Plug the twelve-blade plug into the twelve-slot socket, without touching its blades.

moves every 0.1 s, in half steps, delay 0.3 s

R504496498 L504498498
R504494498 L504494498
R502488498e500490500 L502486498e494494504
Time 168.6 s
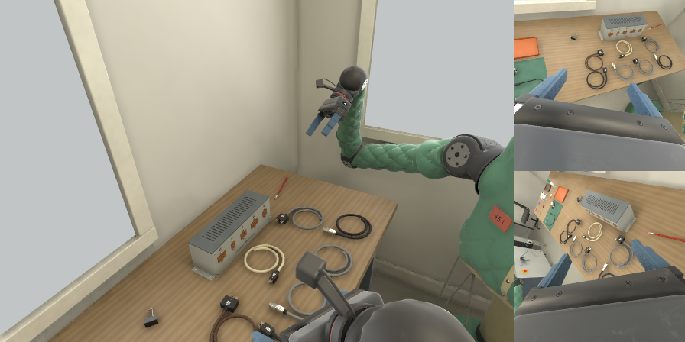C532 R539620492438562451472541587110e598692581 L506606320462567564587502550110e610654244

R502478500e500482498 L502476498e494482504
R504468500e500472498 L504468498e496472504
R504460498e500462500 L504460498e496466504
R504450498e500450504 L504450498e492458506
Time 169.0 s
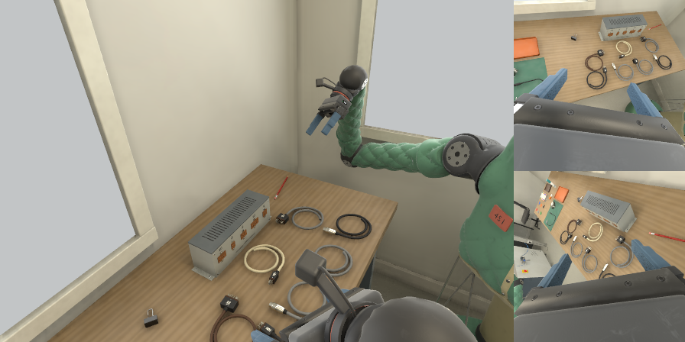C532 R538619492439562451472541587110e598691581 L505604320462567564587502550110e610653244

R504444500e498444506 L504444500e490456506
R502448500e498450504 L502450500e492460506
R502454498e498456500 L502456498e494462504
R502458498e500460500 L502460498e496464504
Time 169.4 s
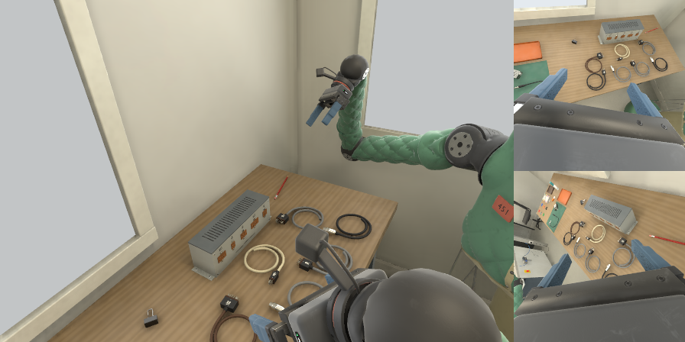C532 R539610492439562451472541587110e598682581 L506595320462567564587502550110e610645244

R504456498e500458502 L502458498e494462504
R504456498e500458500 L504456498e494464504
R504460498e500464498 L504460498e496466504
R502456498e500460500 L504458498e494464504
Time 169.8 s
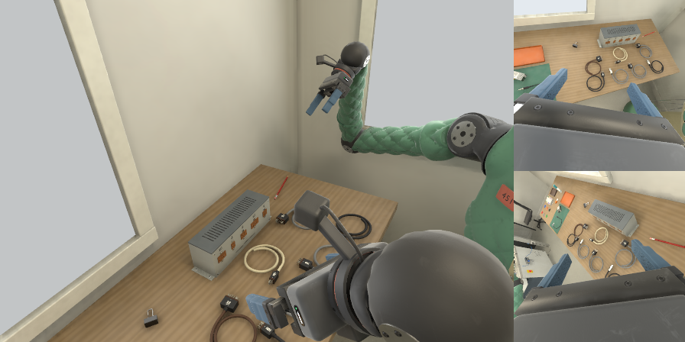C532 R538601492439562451472541587110e598673581 L505586320462567564587502550110e609636244

R504456498e500458500 L504458498e494462504
R504454500e500458500 L504456498e494462504
R504454500e500456500 L502454498e494460506
R504456498e500458500 L502456498e494460504
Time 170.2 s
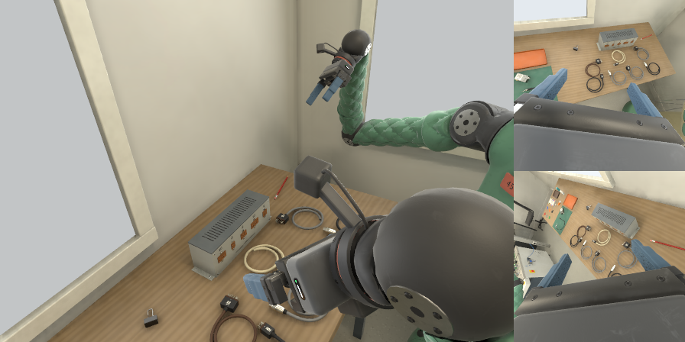C532 R538592492439562451472541587110e598664581 L506577320462567564587502550110e609627244

R504456498e500458500 L504456500e494462504
R502454498e500456500 L504454498e494460506
R502452498e500454500 L504452498e494460506
R504452498e500454500 L504452498e494458504
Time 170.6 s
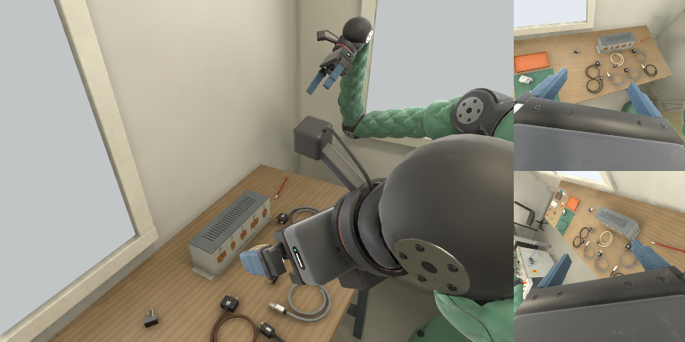C532 R539583492439562451472541587110e598655581 L505568320462567564587502550110e609618244

R504452500e500456500 L504454498e494458504
R504452500e500456500 L504454498e494458504
R504452498e498454500 L502454498e492460506
R504452498e498454500 L502452498e492458506
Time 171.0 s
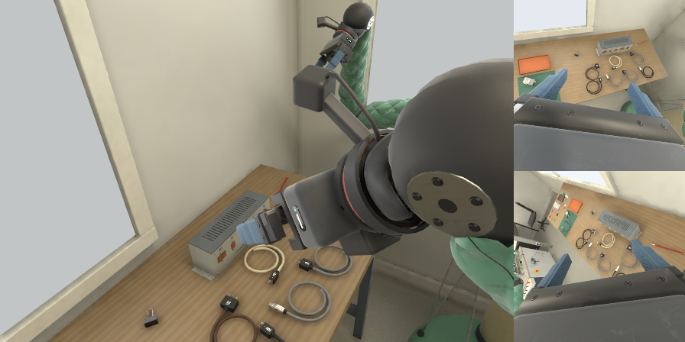C532 R539573492439562451472541587110e598645581 L506558320462567564587502550110e609609244

R504460498e502464498 L504460498e496464504
R504470498e504474494 L504468498e498470502
R504478498e502482496 L504478498e496480504
hold
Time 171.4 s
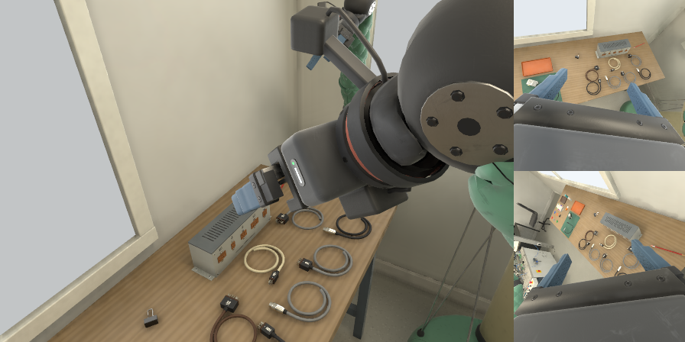C532 R539564492439562451472541587110e598636581 L505549320462567564587502550110e609599244

hold
hold
hold
hold
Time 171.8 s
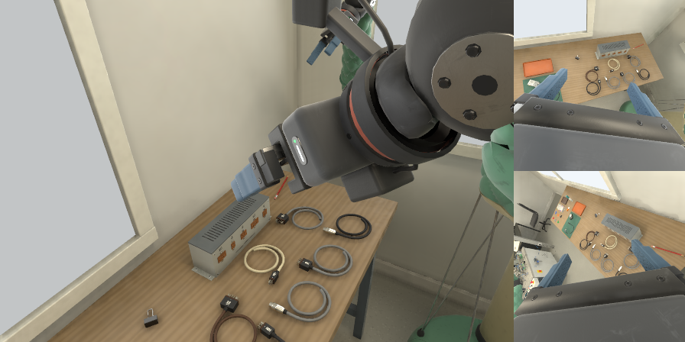C532 R539561492439562451472541587110e598632580 L506546320462567564587502550110e610594244

R496500492498502498460
R486508484496506494460
R471520475494512488460
R457530463492516482469
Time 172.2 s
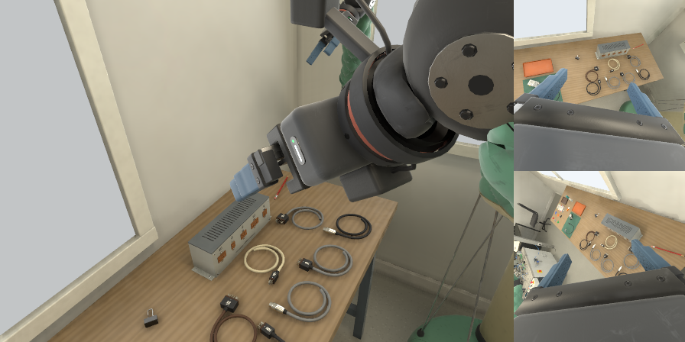C532 R538561492439562451473541587110e598632580 L506546320462567564587502550110e610594244

R445536453487520478500e484462508
R439540450485522476500e472464499
R437544448485524474500e462470491
R437544448487524474500e449480479
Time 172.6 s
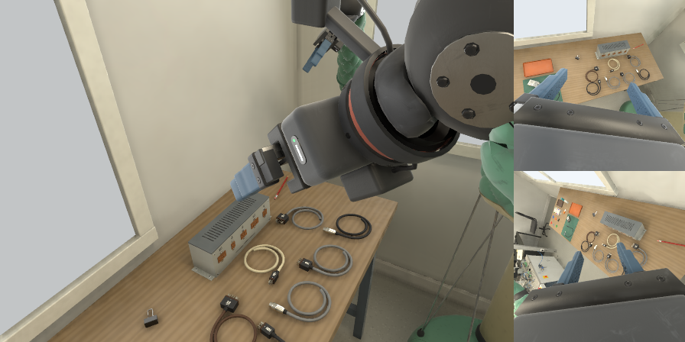C532 R530566486441566454486548587058e598628582 L506546320462567564587502550110e610594244

R437544448487524476500e439498464
R437544448487526476500e431516450
R441544448487526476500e428528438
R441546446487526476500e428534430
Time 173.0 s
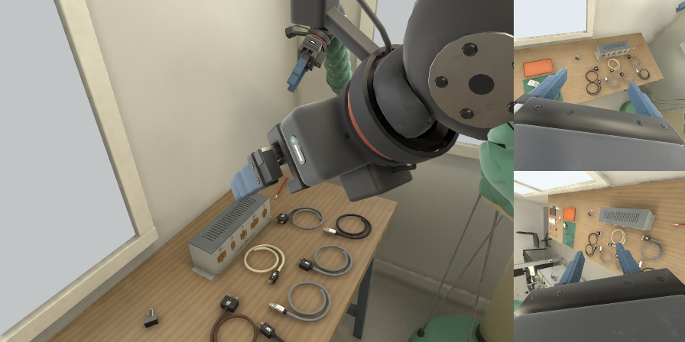C532 R516577475447573457511556582058e591622581 L505546320462567564587502550110e610594244

R445548443489526478500e434536428
R446550441489528478500e438538424
R448550441489528478500e442538421 L504496500
R450552441491528478500e446538423 L504496500
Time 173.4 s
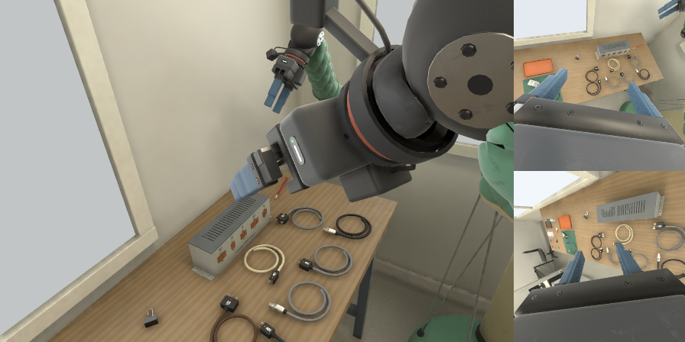C532 R502588464453579460537559572058e577626570 L505546320462567564587502550110e610594244

R450556441491528478500e450536419
R450552441491528478500e456514439
R454554441493530478500e459498451
R459554445493530480500e460508441
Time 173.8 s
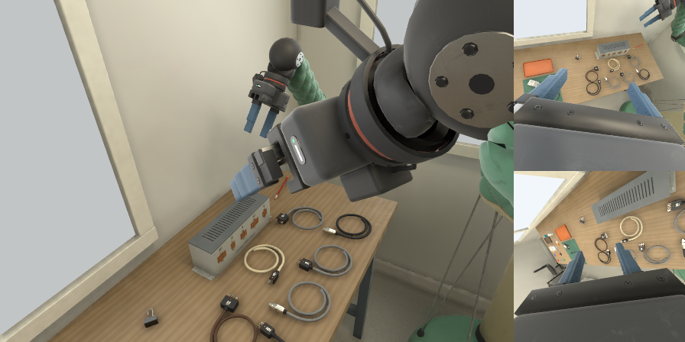C532 R491600451459584464560555558058e566633555 L505546320462567564587502550110e610594244

R460558441493530480500
R464560439493530480500
R468562437495530480500
R472562439496530482500
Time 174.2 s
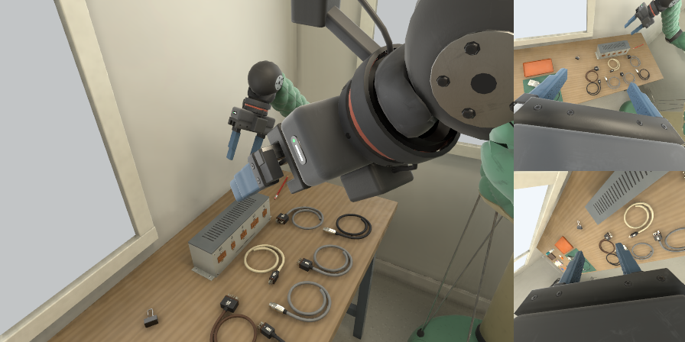C532 R480612438466588468579546540058e558635543 L506546320462567564587502550110e610594244

R474564439498532482500 L504496500
R476566439498532482500
R482564438498532482500
R488566436498534482500
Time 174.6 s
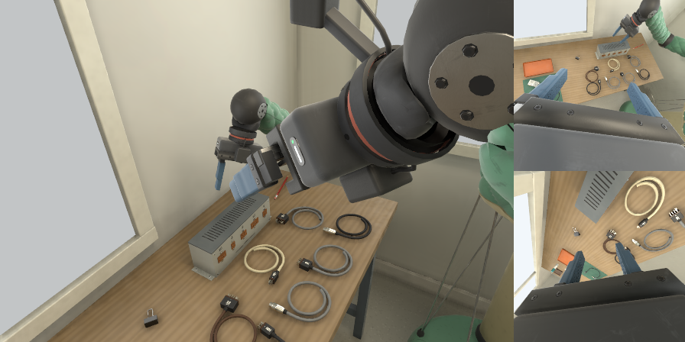C532 R473627425472592472592533519058e552642529 L505546320462567564587502550110e610594244

R496568436498534482500e486518434
R502570438500532482500e487508448
R505570442500532484500e491514444
R505572444500532484500
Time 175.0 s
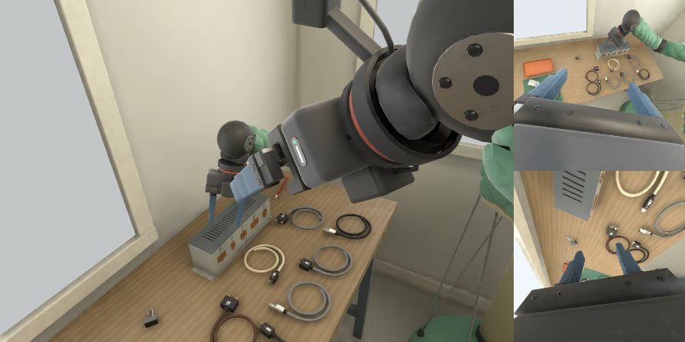C532 R469644409481595477598518492058e549649511 L506546319462567564587502550110e610594244

R503578452502532484500
R503582462502532486500
R501580480502526490500
R502574492502518492500
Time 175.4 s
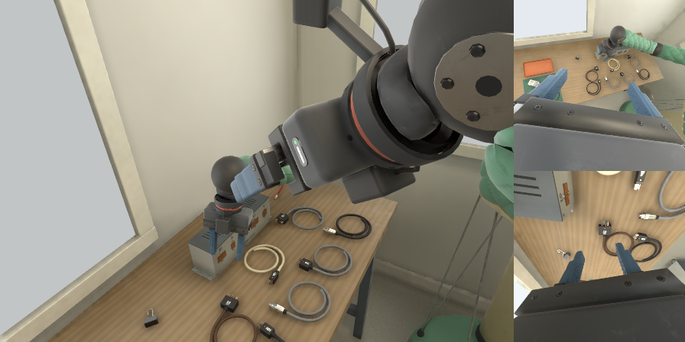C532 R470658398487597481596507471058e548652503 L506546319462567564587502550110e610594244

R500554498500512496500
R502536500500506498500
R502514500
hold
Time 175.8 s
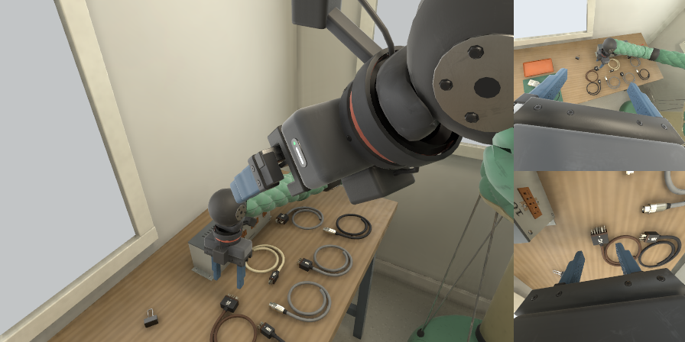C532 R470675393492599485589500455058e551659495 L506546319462567564587502550110e610594244

R500496502
hold
hold
hold
R502496504
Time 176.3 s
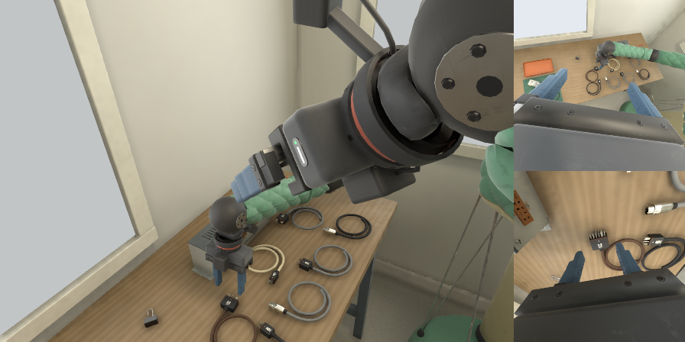C532 R470678393492599485589500454058e552661494 L506546319462567564587502550110e610594244

R502494504
R502494504
hold
hold
R502506500
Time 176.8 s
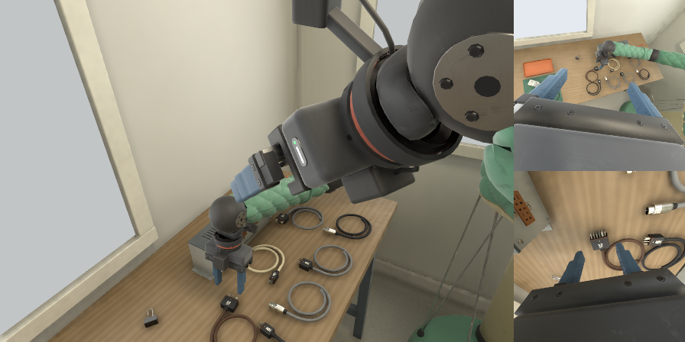C532 R470678393492599485589500454058e553661494 L506546319462567564587502550110e610594244

R502516498
R500530496
R500538496498502500500
R500538496
R498530496
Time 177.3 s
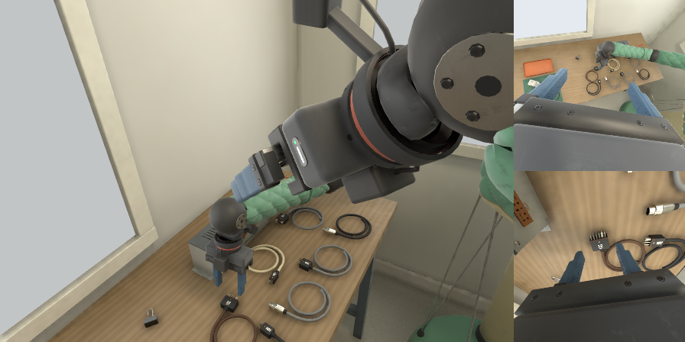C532 R470680393492599485589500454058e553661494 L506546319462567564587502550110e610594244

R498520498
R500512500
hold
hold
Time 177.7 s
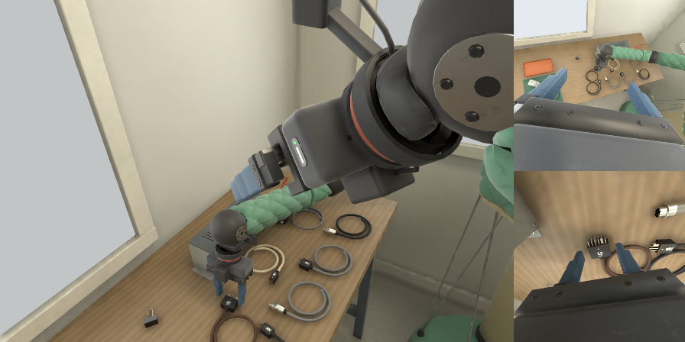C532 R469688391492598484588500453058e555664493 L506546319462567564587502550110e610594244

R502496502500500500460
R502498502500500500460
R502498502500500500460
R502498502500500500490
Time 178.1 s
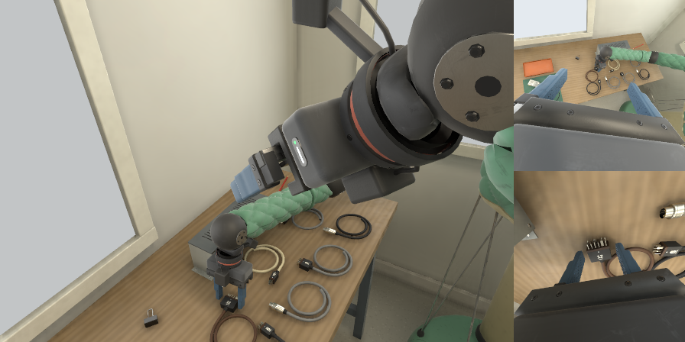C532 R469690391492598484588500453058e555664493 L506546319462567564587502550110e610594244

R502498502500500500490
R502498502500500500490
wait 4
R502486502
R500472504
R492450504498496504500
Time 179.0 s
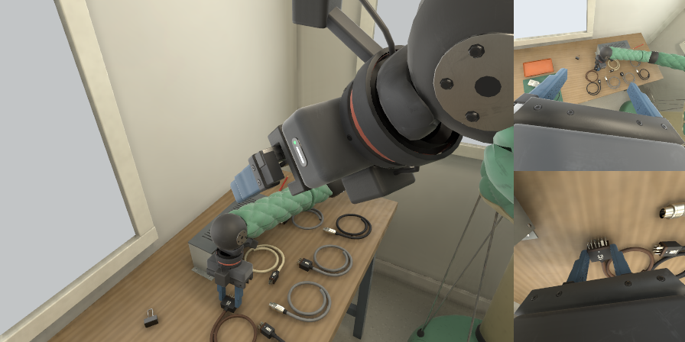C532 R469690391492598485588500453039e555664493 L506546319462567564587502550110e610594244

R484434506496494510500 L502498504500500500460
R472426511494490516500 L502502510502500496460
R460424515491486522500 L501510520504498492460
R452424515489484528500 L495526534508496484476
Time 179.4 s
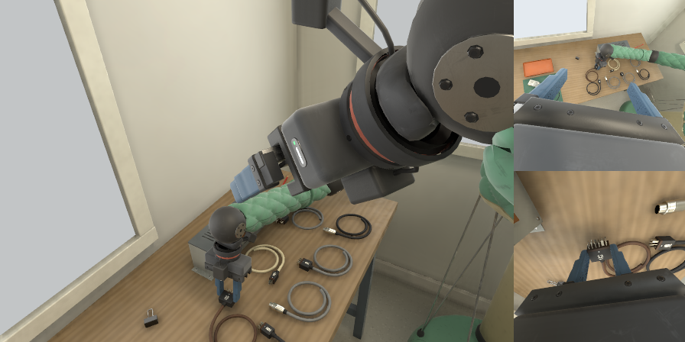C532 R468683391490598484589501455039e554663493 L506546319462567564587502550110e610594244

R452426515489484530500 L493540544513494476500
R462426511489482530500 L489548552515494470500
R468420509489482532500 L489554558517494468500
R478418505489482530500 L490552560517494468500
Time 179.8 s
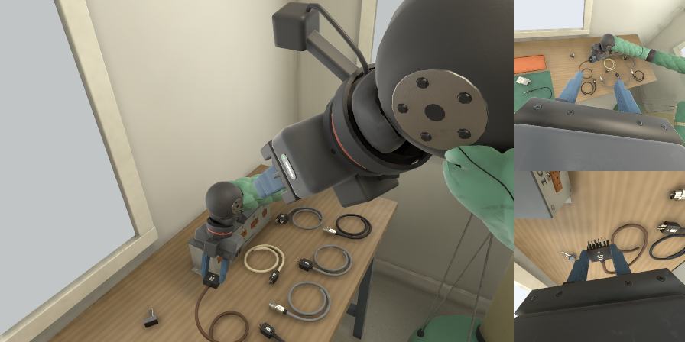C532 R459668394476594476592515464039e551657498 L505550324466567566585492552058e609595245

R482414502489482530500 L492552560517494466500
R484414502489482530500 L492552558517494466500
R484412500489482532500 L490552560517494466500
R482414500489482530500 L487550556517492468500
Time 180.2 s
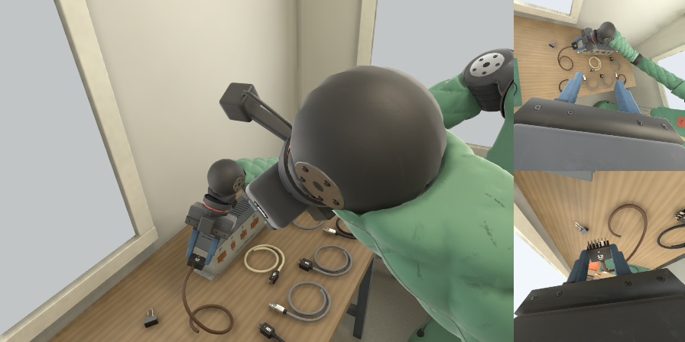C532 R452651395459584464591533474039e550653504 L502562336479564574578465553058e604602250

R482412500489482530500 L490552558517492468500
R492418502489482532500 L489554558517494466500
R506432506487482532500 L489550556517494466500
R526450515487482530500 L490552558519492467500
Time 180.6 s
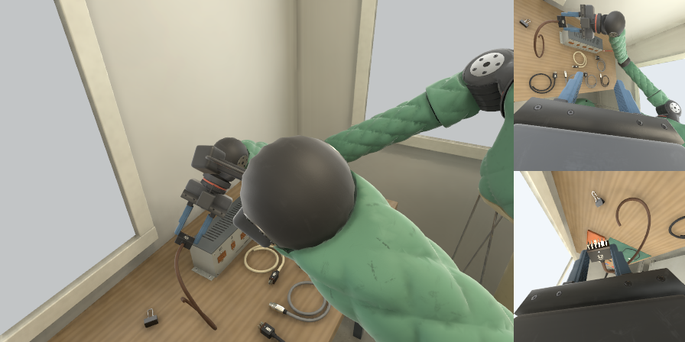C532 R448633395447570452584551483039e549650509 L499574348491558581562440550058e599609256

R547466521489482530500 L487552558519492467500
R559478525489482530500 L487550556517494466500
R567486524489482532500 L487548554517494466500
R569490524489482530500 L487550554517492468500
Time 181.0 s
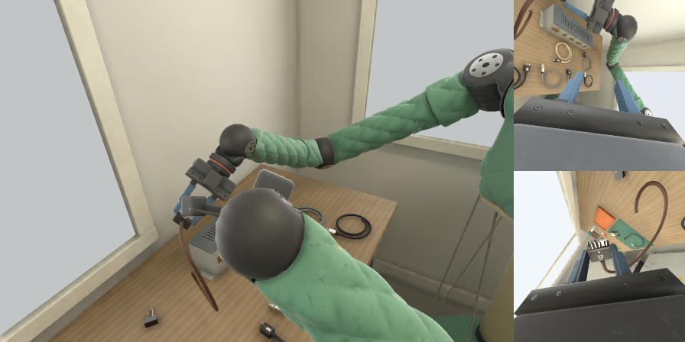C532 R451621397440553439572568488039e552650517 L496586360500547588542420543058e596619262

R569488524489480530500 L487552554517492468500
R569486524489480530500e556516559 L485552554517494466500
R571484522489482530500 L487548552519494465500
R571482520489482530500 L491540556517492468500
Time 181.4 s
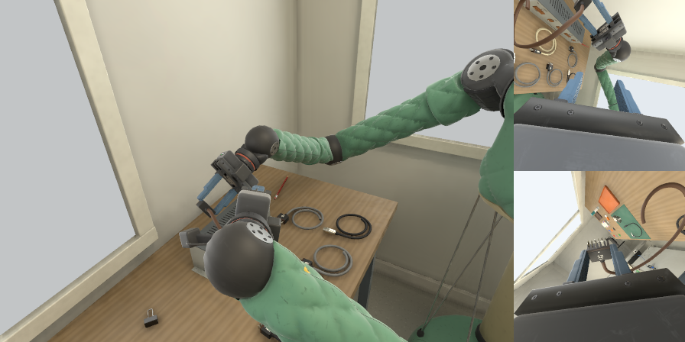C532 R464618403439533428556582491039e563655531 L493597373506535594518408533058e594628270

R571480520489482530500 L494534560517492470500
R565482520491482528500 L500520564515494474500
R558484517491484524500 L504514566511496478500
R542488511492490516500 L505504550508496486500
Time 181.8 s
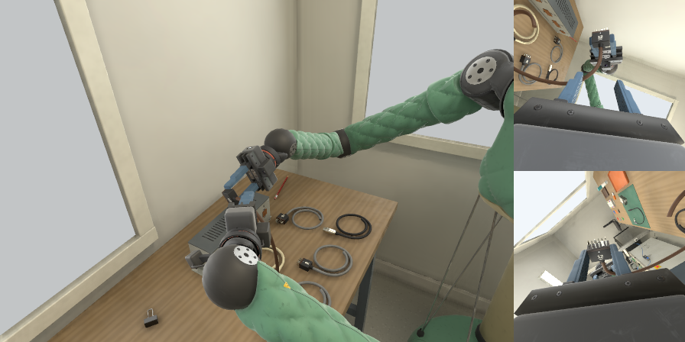C532 R479615408444514418538592490039e576657546 L489607385508521598493403521058e592638278

R528492505496494510500e507478522 L505502536504498492500
R514494500498496506500e498486510 L504498514
hold
hold
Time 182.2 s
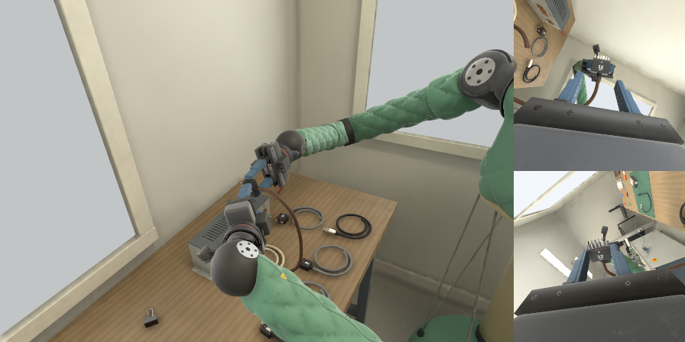C532 R489612412451501413524596487039e583650559 L489611398507512599478403513058e591644286

L504496498502500500500
L504496500
hold
R504496498
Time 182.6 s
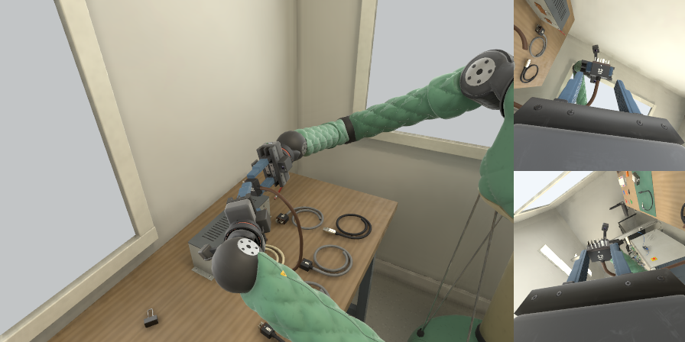C532 R490612412452499412522597487039e584649560 L489611399508511599477403513058e591645287

hold
R506496492 L504492496
R508496492 L506492496
hold
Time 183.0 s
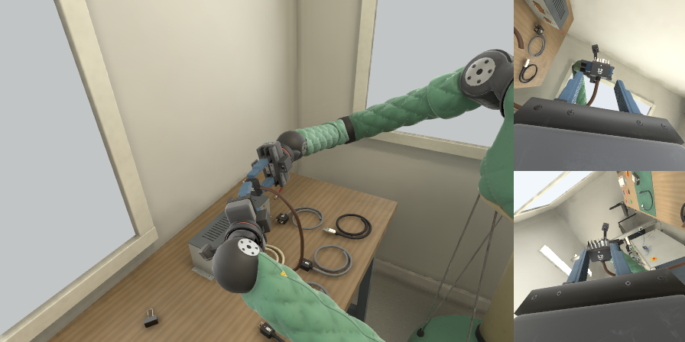C532 R490612412452499412523597487039e584649560 L490611399508511599477403512058e591645287

R504496498
hold
hold
hold
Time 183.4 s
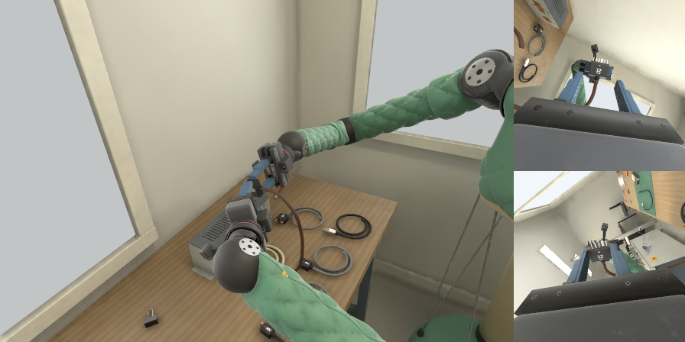C532 R490612411452500412523597487039e584650559 L490610399508511599477403512058e591645286

hold
hold
hold
hold
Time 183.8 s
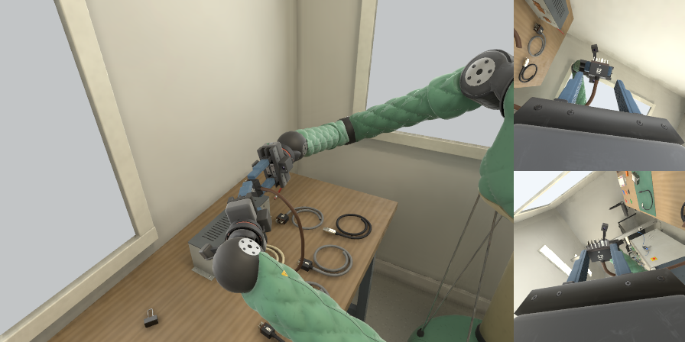C532 R490612411452499412523597487039e584650560 L490610399508511599477403512058e591645287

hold
hold
hold
hold
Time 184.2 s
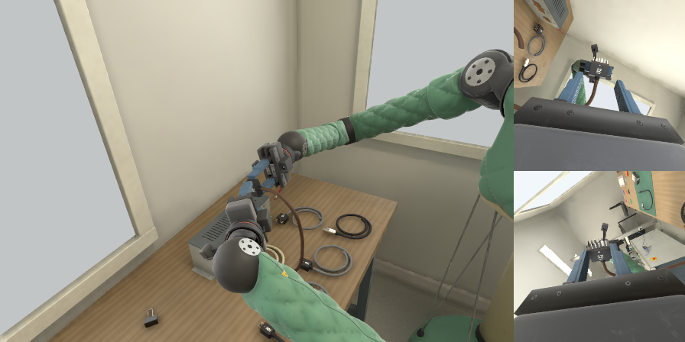C532 R490612411452499412523597487039e584650559 L490610399508511599477403512058e591645286

hold
hold
hold
L502498506
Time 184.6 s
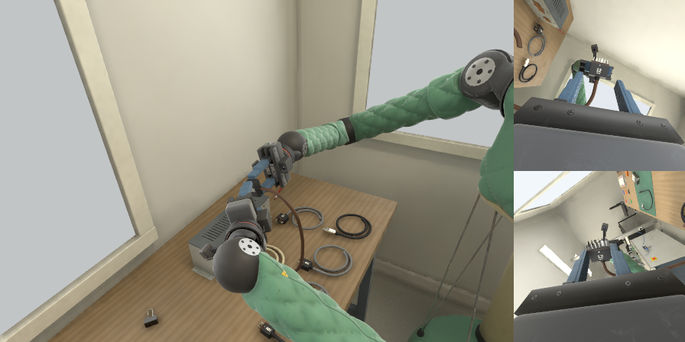C532 R490612411452499412523597487039e584650559 L490610399508511599477403512058e591645286

L502500516
L505502528
L505504536
L505504536e487510532
L505502530e487508528
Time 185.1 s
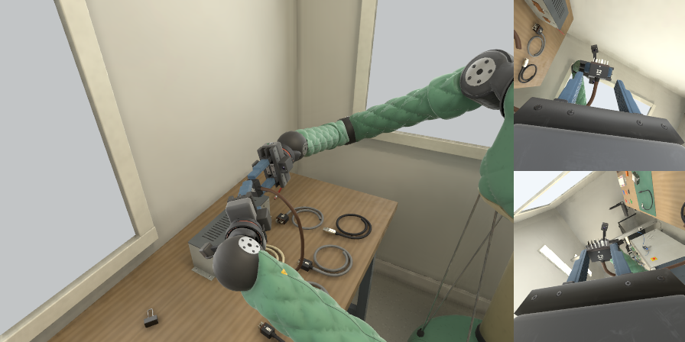C532 R490612411452499412523597487039e584650560 L490610400508511599477403512058e590645287

L504498518e489504520
L504496512e490502516
Le492500514
hold
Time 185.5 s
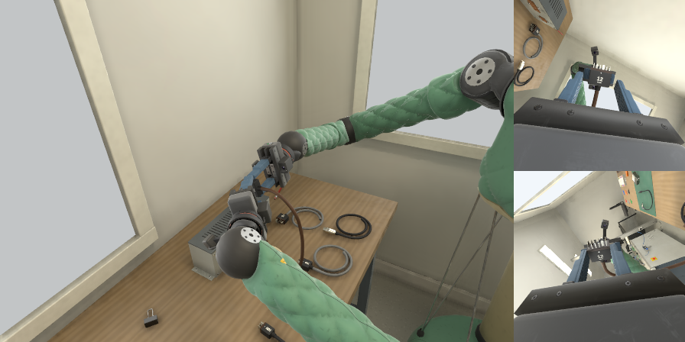C532 R490612411452499412523597487039e584650559 L490612408508511599477403512058e589647291

L504498498500500500460
L504498500500500500460
L502496500500500500460
L502496498500500502460
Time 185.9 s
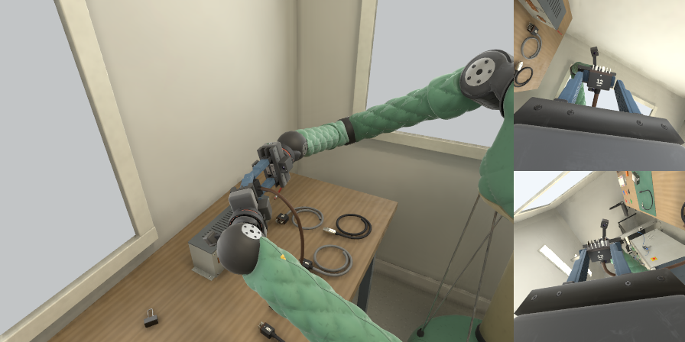C532 R490612411452499412523597487039e584650559 L490612410508511599477403512058e588647292

hold
hold
hold
hold
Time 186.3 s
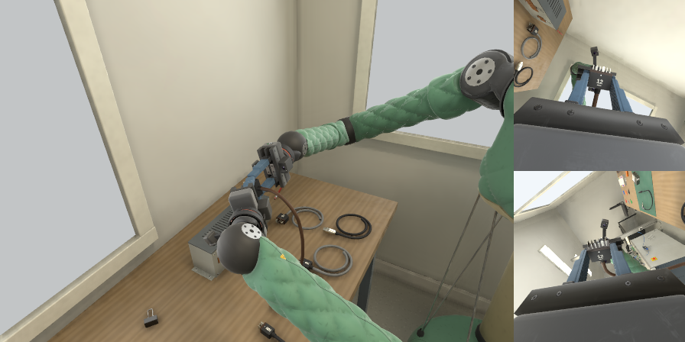C532 R490612411452499412522597487039e584650559 L490612410508511599477403512039e588647292

hold
hold
hold
R504496498500500500523
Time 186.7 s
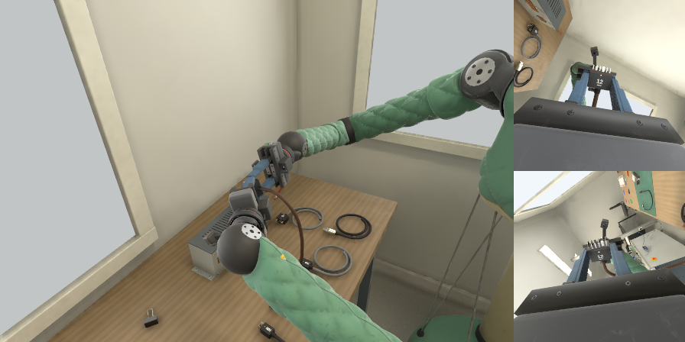C532 R490612411452499412522597487039e584650559 L490612410508511599478403512039e588647292

hold
hold
hold
hold
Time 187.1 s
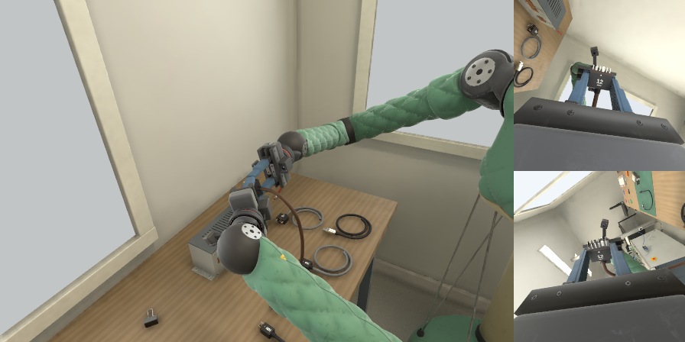C532 R490612411452499412522597487039e584650559 L490612410508511599478403512039e588647292

hold
hold
R508498504
R514496514
R523494529
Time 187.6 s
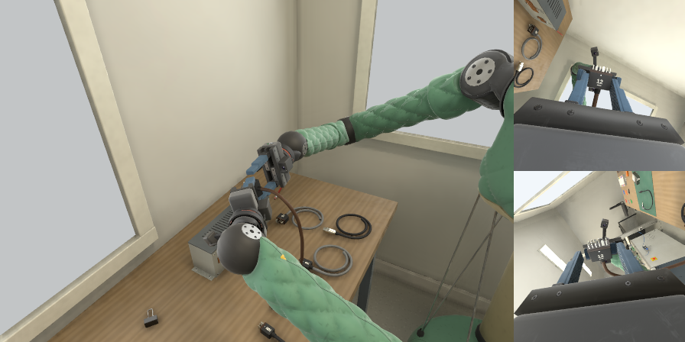C532 R490612411452499412522597487062e584650559 L490612410508511599478403512039e588647292

R529488543 L504496500
R533472551 L506496508496500502500
R533454547 L508498518494500506500
R527428539 L511500534488502512500
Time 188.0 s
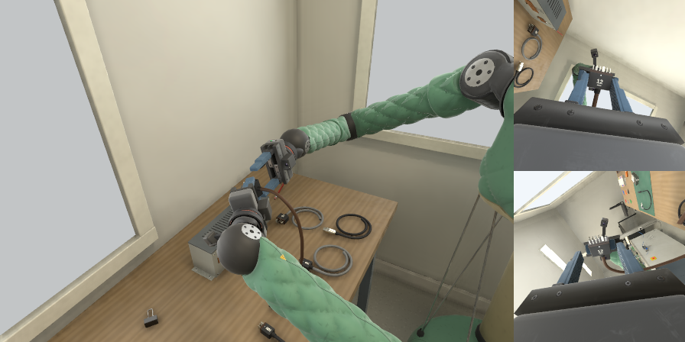C532 R493612416452499412522597487062e587647564 L490612410508511599478403512039e588647292

R523410529e495446526 L513504552480502519500
R519400524e488450518 L518502566475502523500
R519396524e486448516 L520502572473502525500
R519394524e486448514 L520502574473502527500
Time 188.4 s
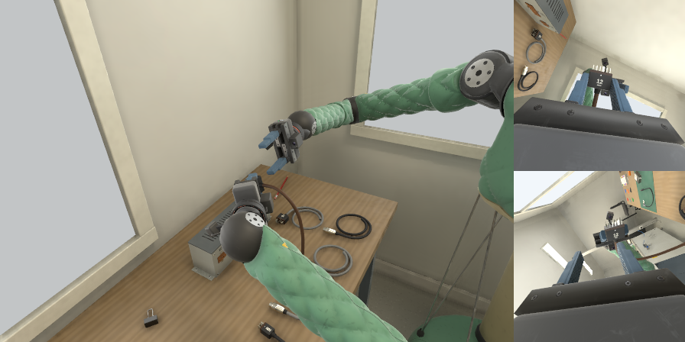C532 R499601426452499412522597487062e592635576 L492613415508518598484403519039e587645293

R521396523e486452510 L520502576473504527500
R519402522 L520502574473504527500
R516416518 L522504571473502527500
R512436512 L520510566471502527500
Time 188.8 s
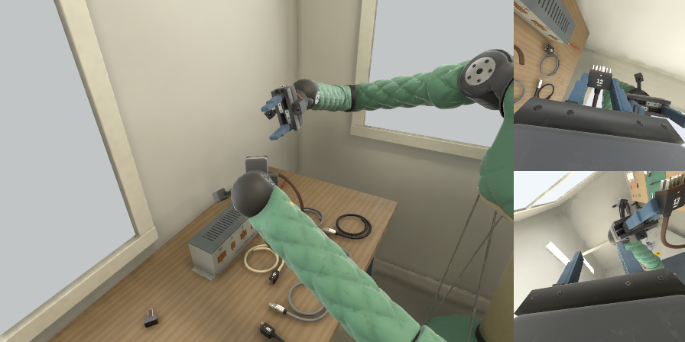C532 R502579432452499412522597487062e591623580 L495614432504538592503408538039e579635296

R510462506 L515522550473502525500
R506480502 L513540532473504527500
L508556512473502527500
R504496496 L506564498473502527500
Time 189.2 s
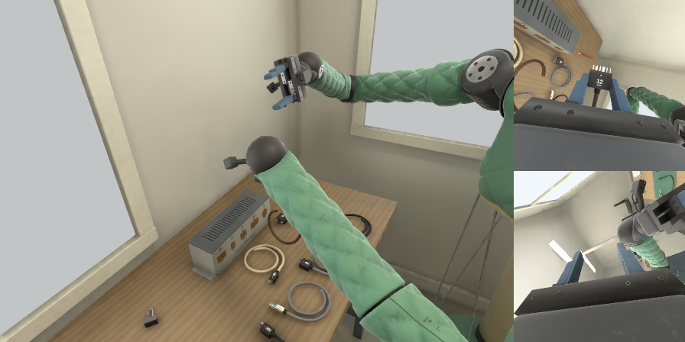C532 R504564436452499412522597487062e590614583 L498617447497557582521420557039e571623302

L506570492473504527500
L504572492473504527500
L504572492471502525500
L506574494471502525500
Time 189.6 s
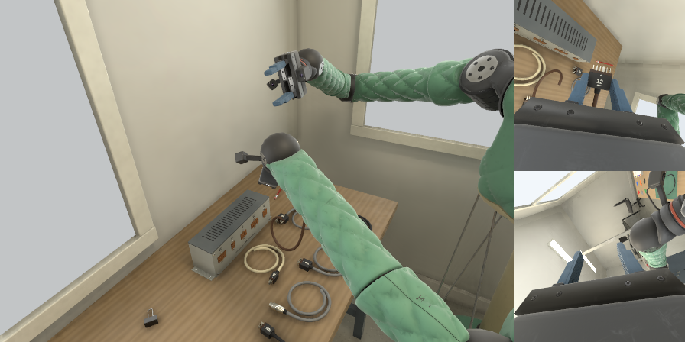C532 R504562436452499412522597487062e590613583 L499630449485571569537439570039e568617303

L506574494473502527500
L506574494473502527500
L506572494473504527500
L506574494475504525500
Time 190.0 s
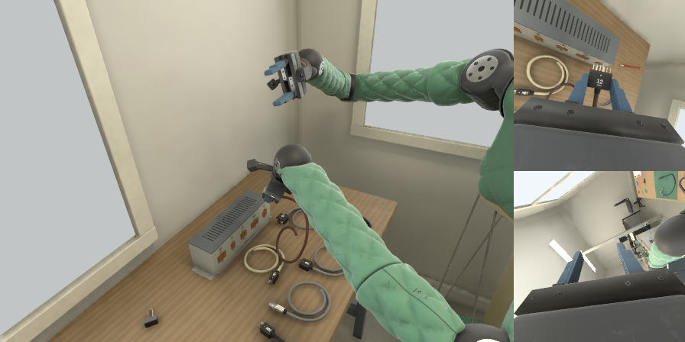C532 R504562436452499412522597487062e590613583 L500647448472580553548463580039e567614304

R504496498 L506574496477502523500
L502570498480502519500
L498564500486500512500
L494550502494500506500e499520524
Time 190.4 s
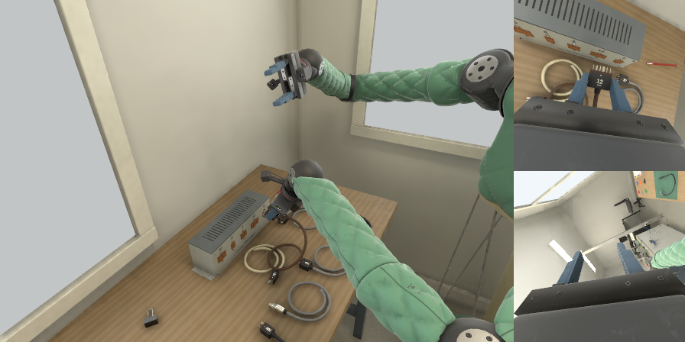C532 R504562436452499412522597487062e589614583 L500664447458582538554489583039e566616307

L492538508
L486518510
L484508510
L486498508
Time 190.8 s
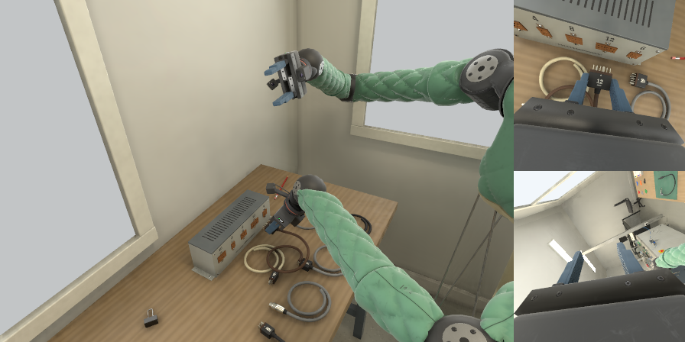C532 R504562437452499412522597487062e589613583 L499677448452582532555500583039e566620311

L492496506
hold
hold
hold
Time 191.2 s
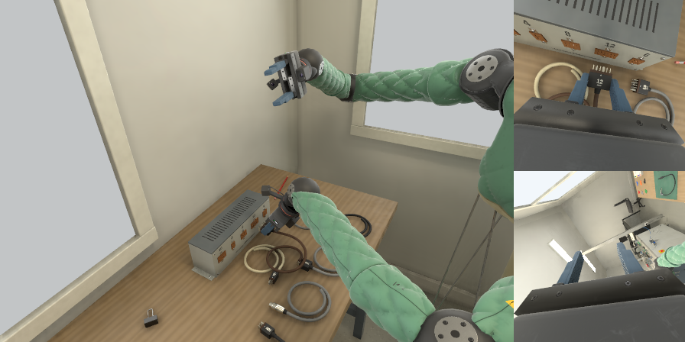C532 R504562437452499412522597487062e590613583 L495679450452582532555500583039e565621315

L498496502
L494498506
L490498510
L488496510
L490494508
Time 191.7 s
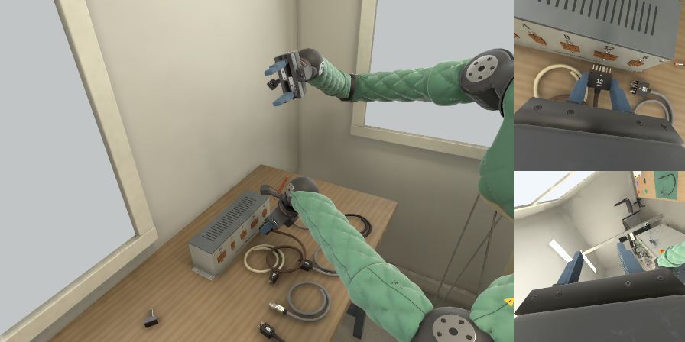C532 R504562436452499412522597487062e589613583 L495679451452582532555500583039e565621315

L494496504
L498496502
hold
hold
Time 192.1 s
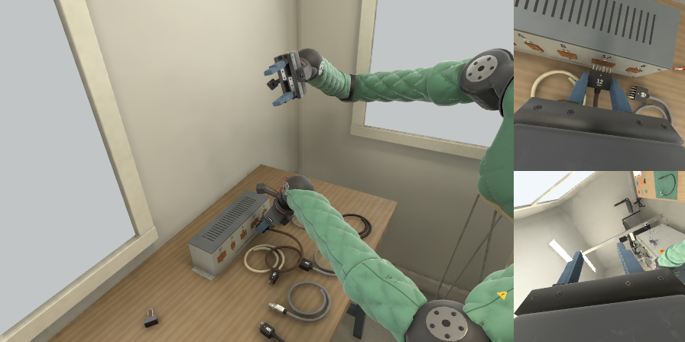C532 R504562437452499412522597487062e589613583 L492679453452582532555500583039e564621318

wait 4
L504496500
hold
hold
hold
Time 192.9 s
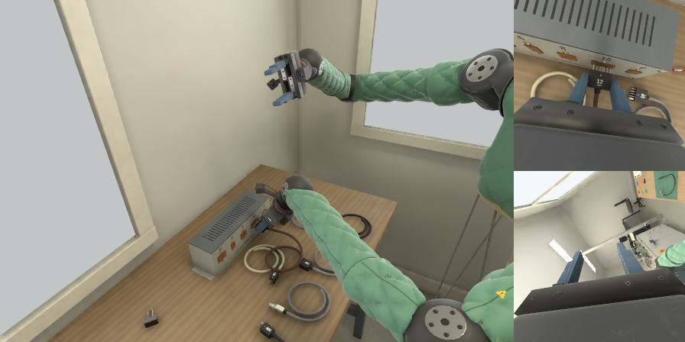C532 R504562437452499412522597487062e589613583 L492679453452582532555500583039e564621318

L500496500498500502500
L498496500
L496496502
L496498502
L494498504
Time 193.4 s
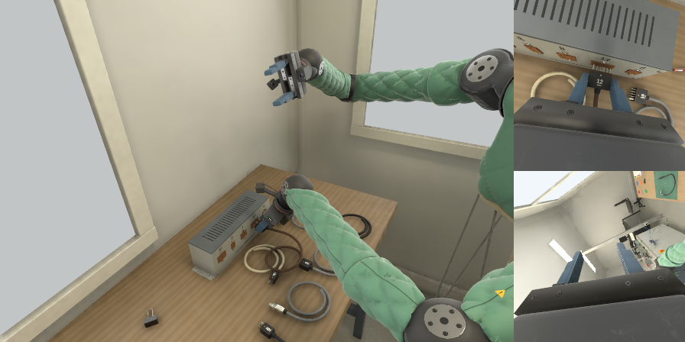C532 R504562436452499412522597487062e589613583 L491679454451582531555501583039e564621319

L490498506
L488498508
L486500508502502504500
L482500510
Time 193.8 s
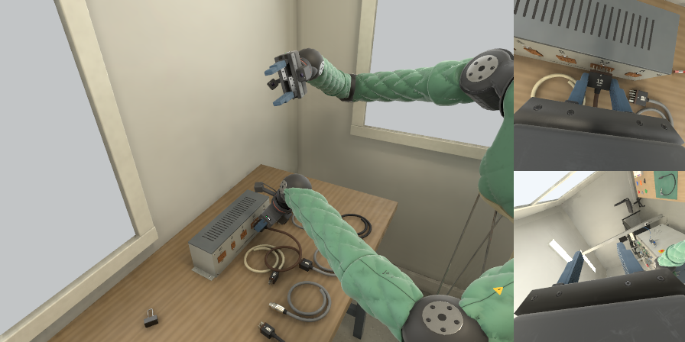C532 R505562436452499412522597487062e589613583 L490679454452582531555501584039e563621320

L480500513
R500498498 L478500515
L478502515
hold
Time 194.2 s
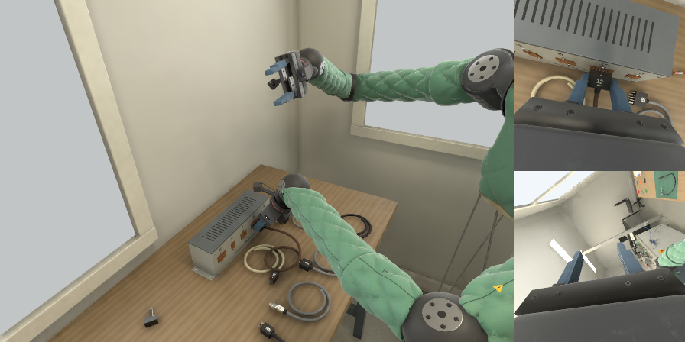C532 R505562436452499412522597487062e590613583 L490679455452582531555501583039e563621321

hold
L486500508
L488500506
L494498504502500504500
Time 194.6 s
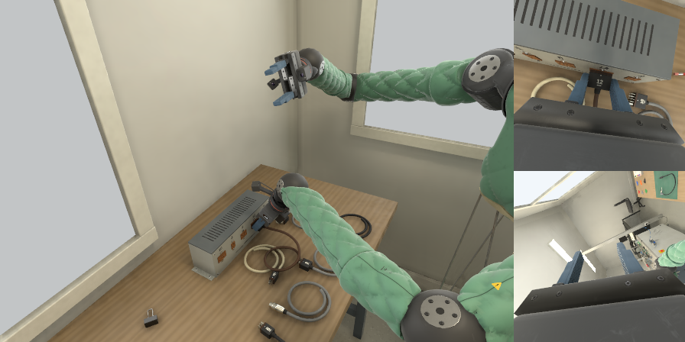C532 R505562436452499412522597487062e589614583 L489679455452582530555501583039e563621323

L500498500502500502500
R506496498 L504496500
L506496498
L506496498500500500500
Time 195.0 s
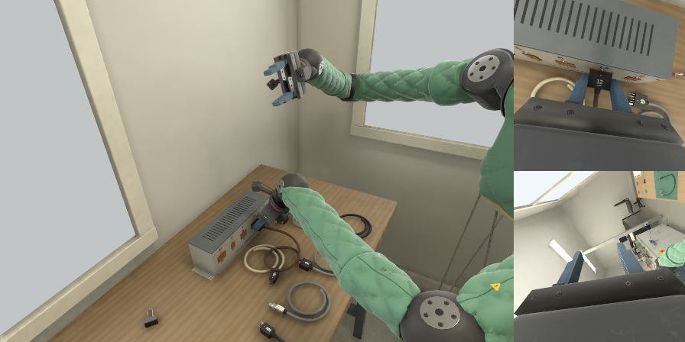C532 R504562437452499412522597487062e590614583 L489679455452582531555501583039e563621322

hold
hold
hold
L506496496500502500519
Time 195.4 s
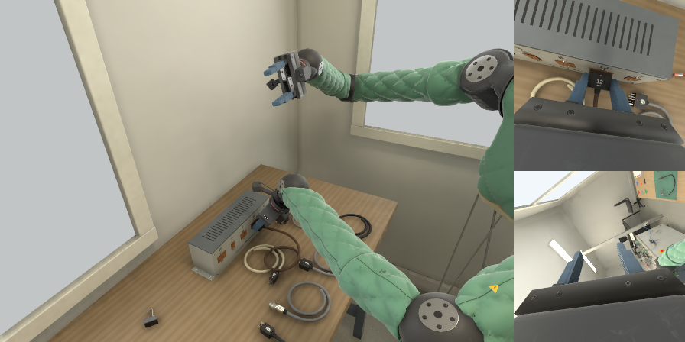C532 R504562437452499412522597487062e590613583 L489679455451582531555501583039e563621321

hold
hold
R504496496
hold
hold
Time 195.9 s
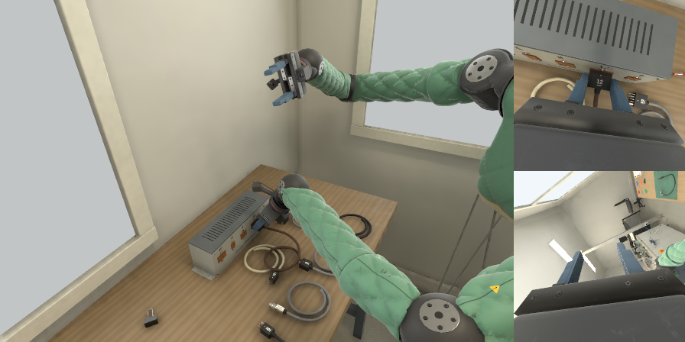C532 R504562437452499412522597487062e589613583 L489679455452582532556501583051e563621321

L502496500500500500522
R504498498 L506490498
L512482494e496490502
L518468488
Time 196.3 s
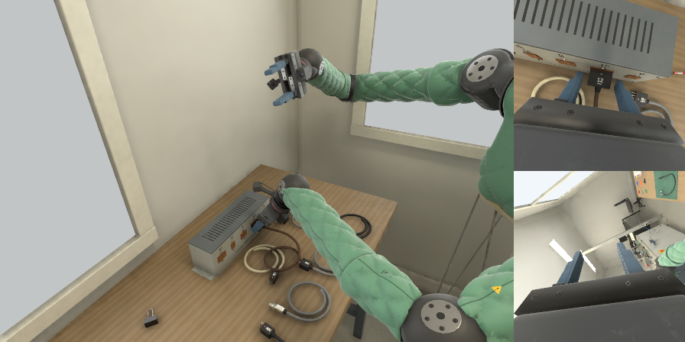C532 R504562436452499412522597487062e589614583 L489679455452582531556501583058e563621321

L522454483
L530440481500498500500
L532428481
L530428481498500500500
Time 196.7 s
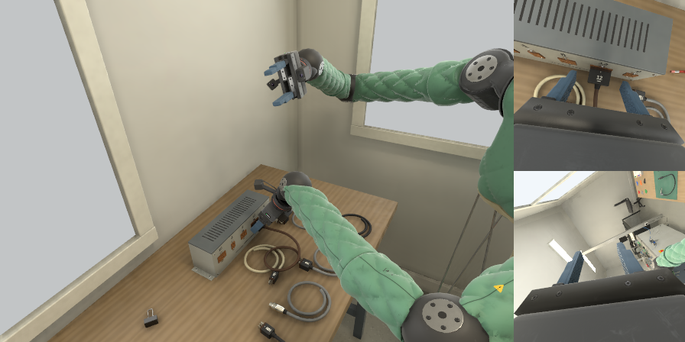C532 R504562437452499412522597487062e589613583 L491676454452582531556501583080e563618319

L528432483e494464488
L520446489e496472490
L512468492e498486496
L508484494
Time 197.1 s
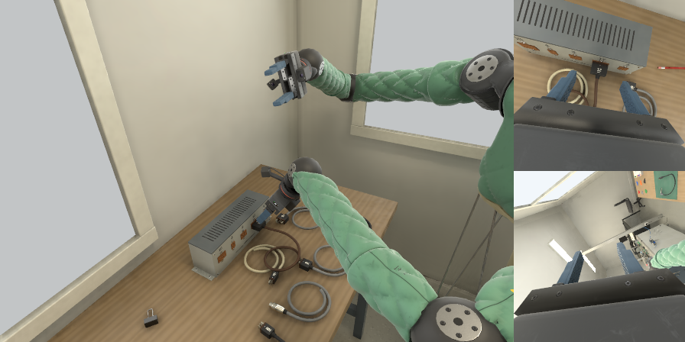C532 R504562436452499412522597487062e590613583 L497662450451582531555502583080e563612313

L504492498
hold
R504496498
hold
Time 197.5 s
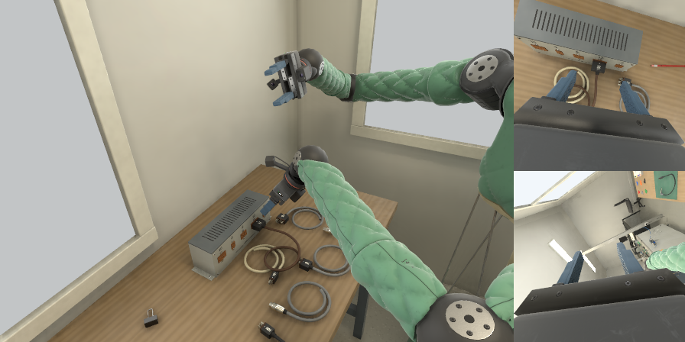C532 R504562436452499412522597487062e590613583 L500655448451582530555502583080e563607310

hold
hold
hold
hold
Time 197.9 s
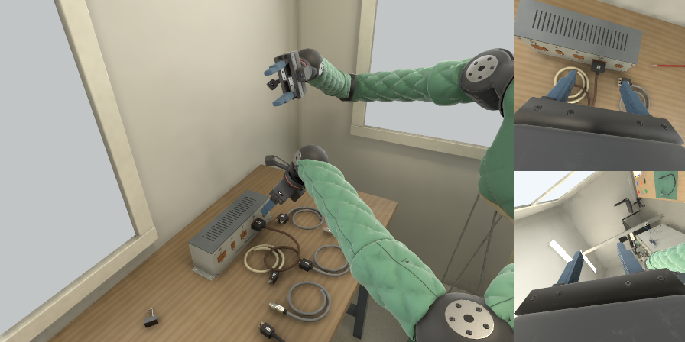C532 R504562436452499412522597487062e590613583 L500655448451582530555502583080e562607310

hold
hold
hold
hold
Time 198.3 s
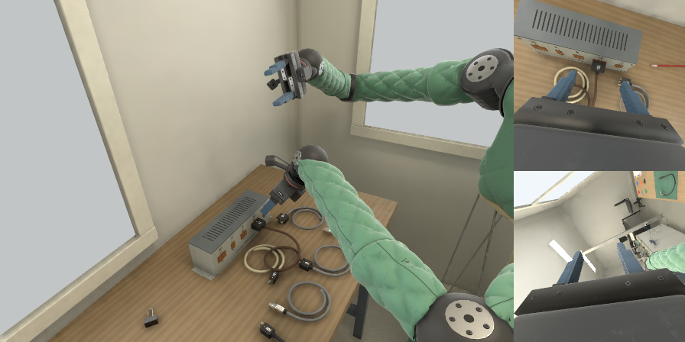C532 R504562436452499412522597487062e590613583 L500655448451582530555502583080e562607310

done
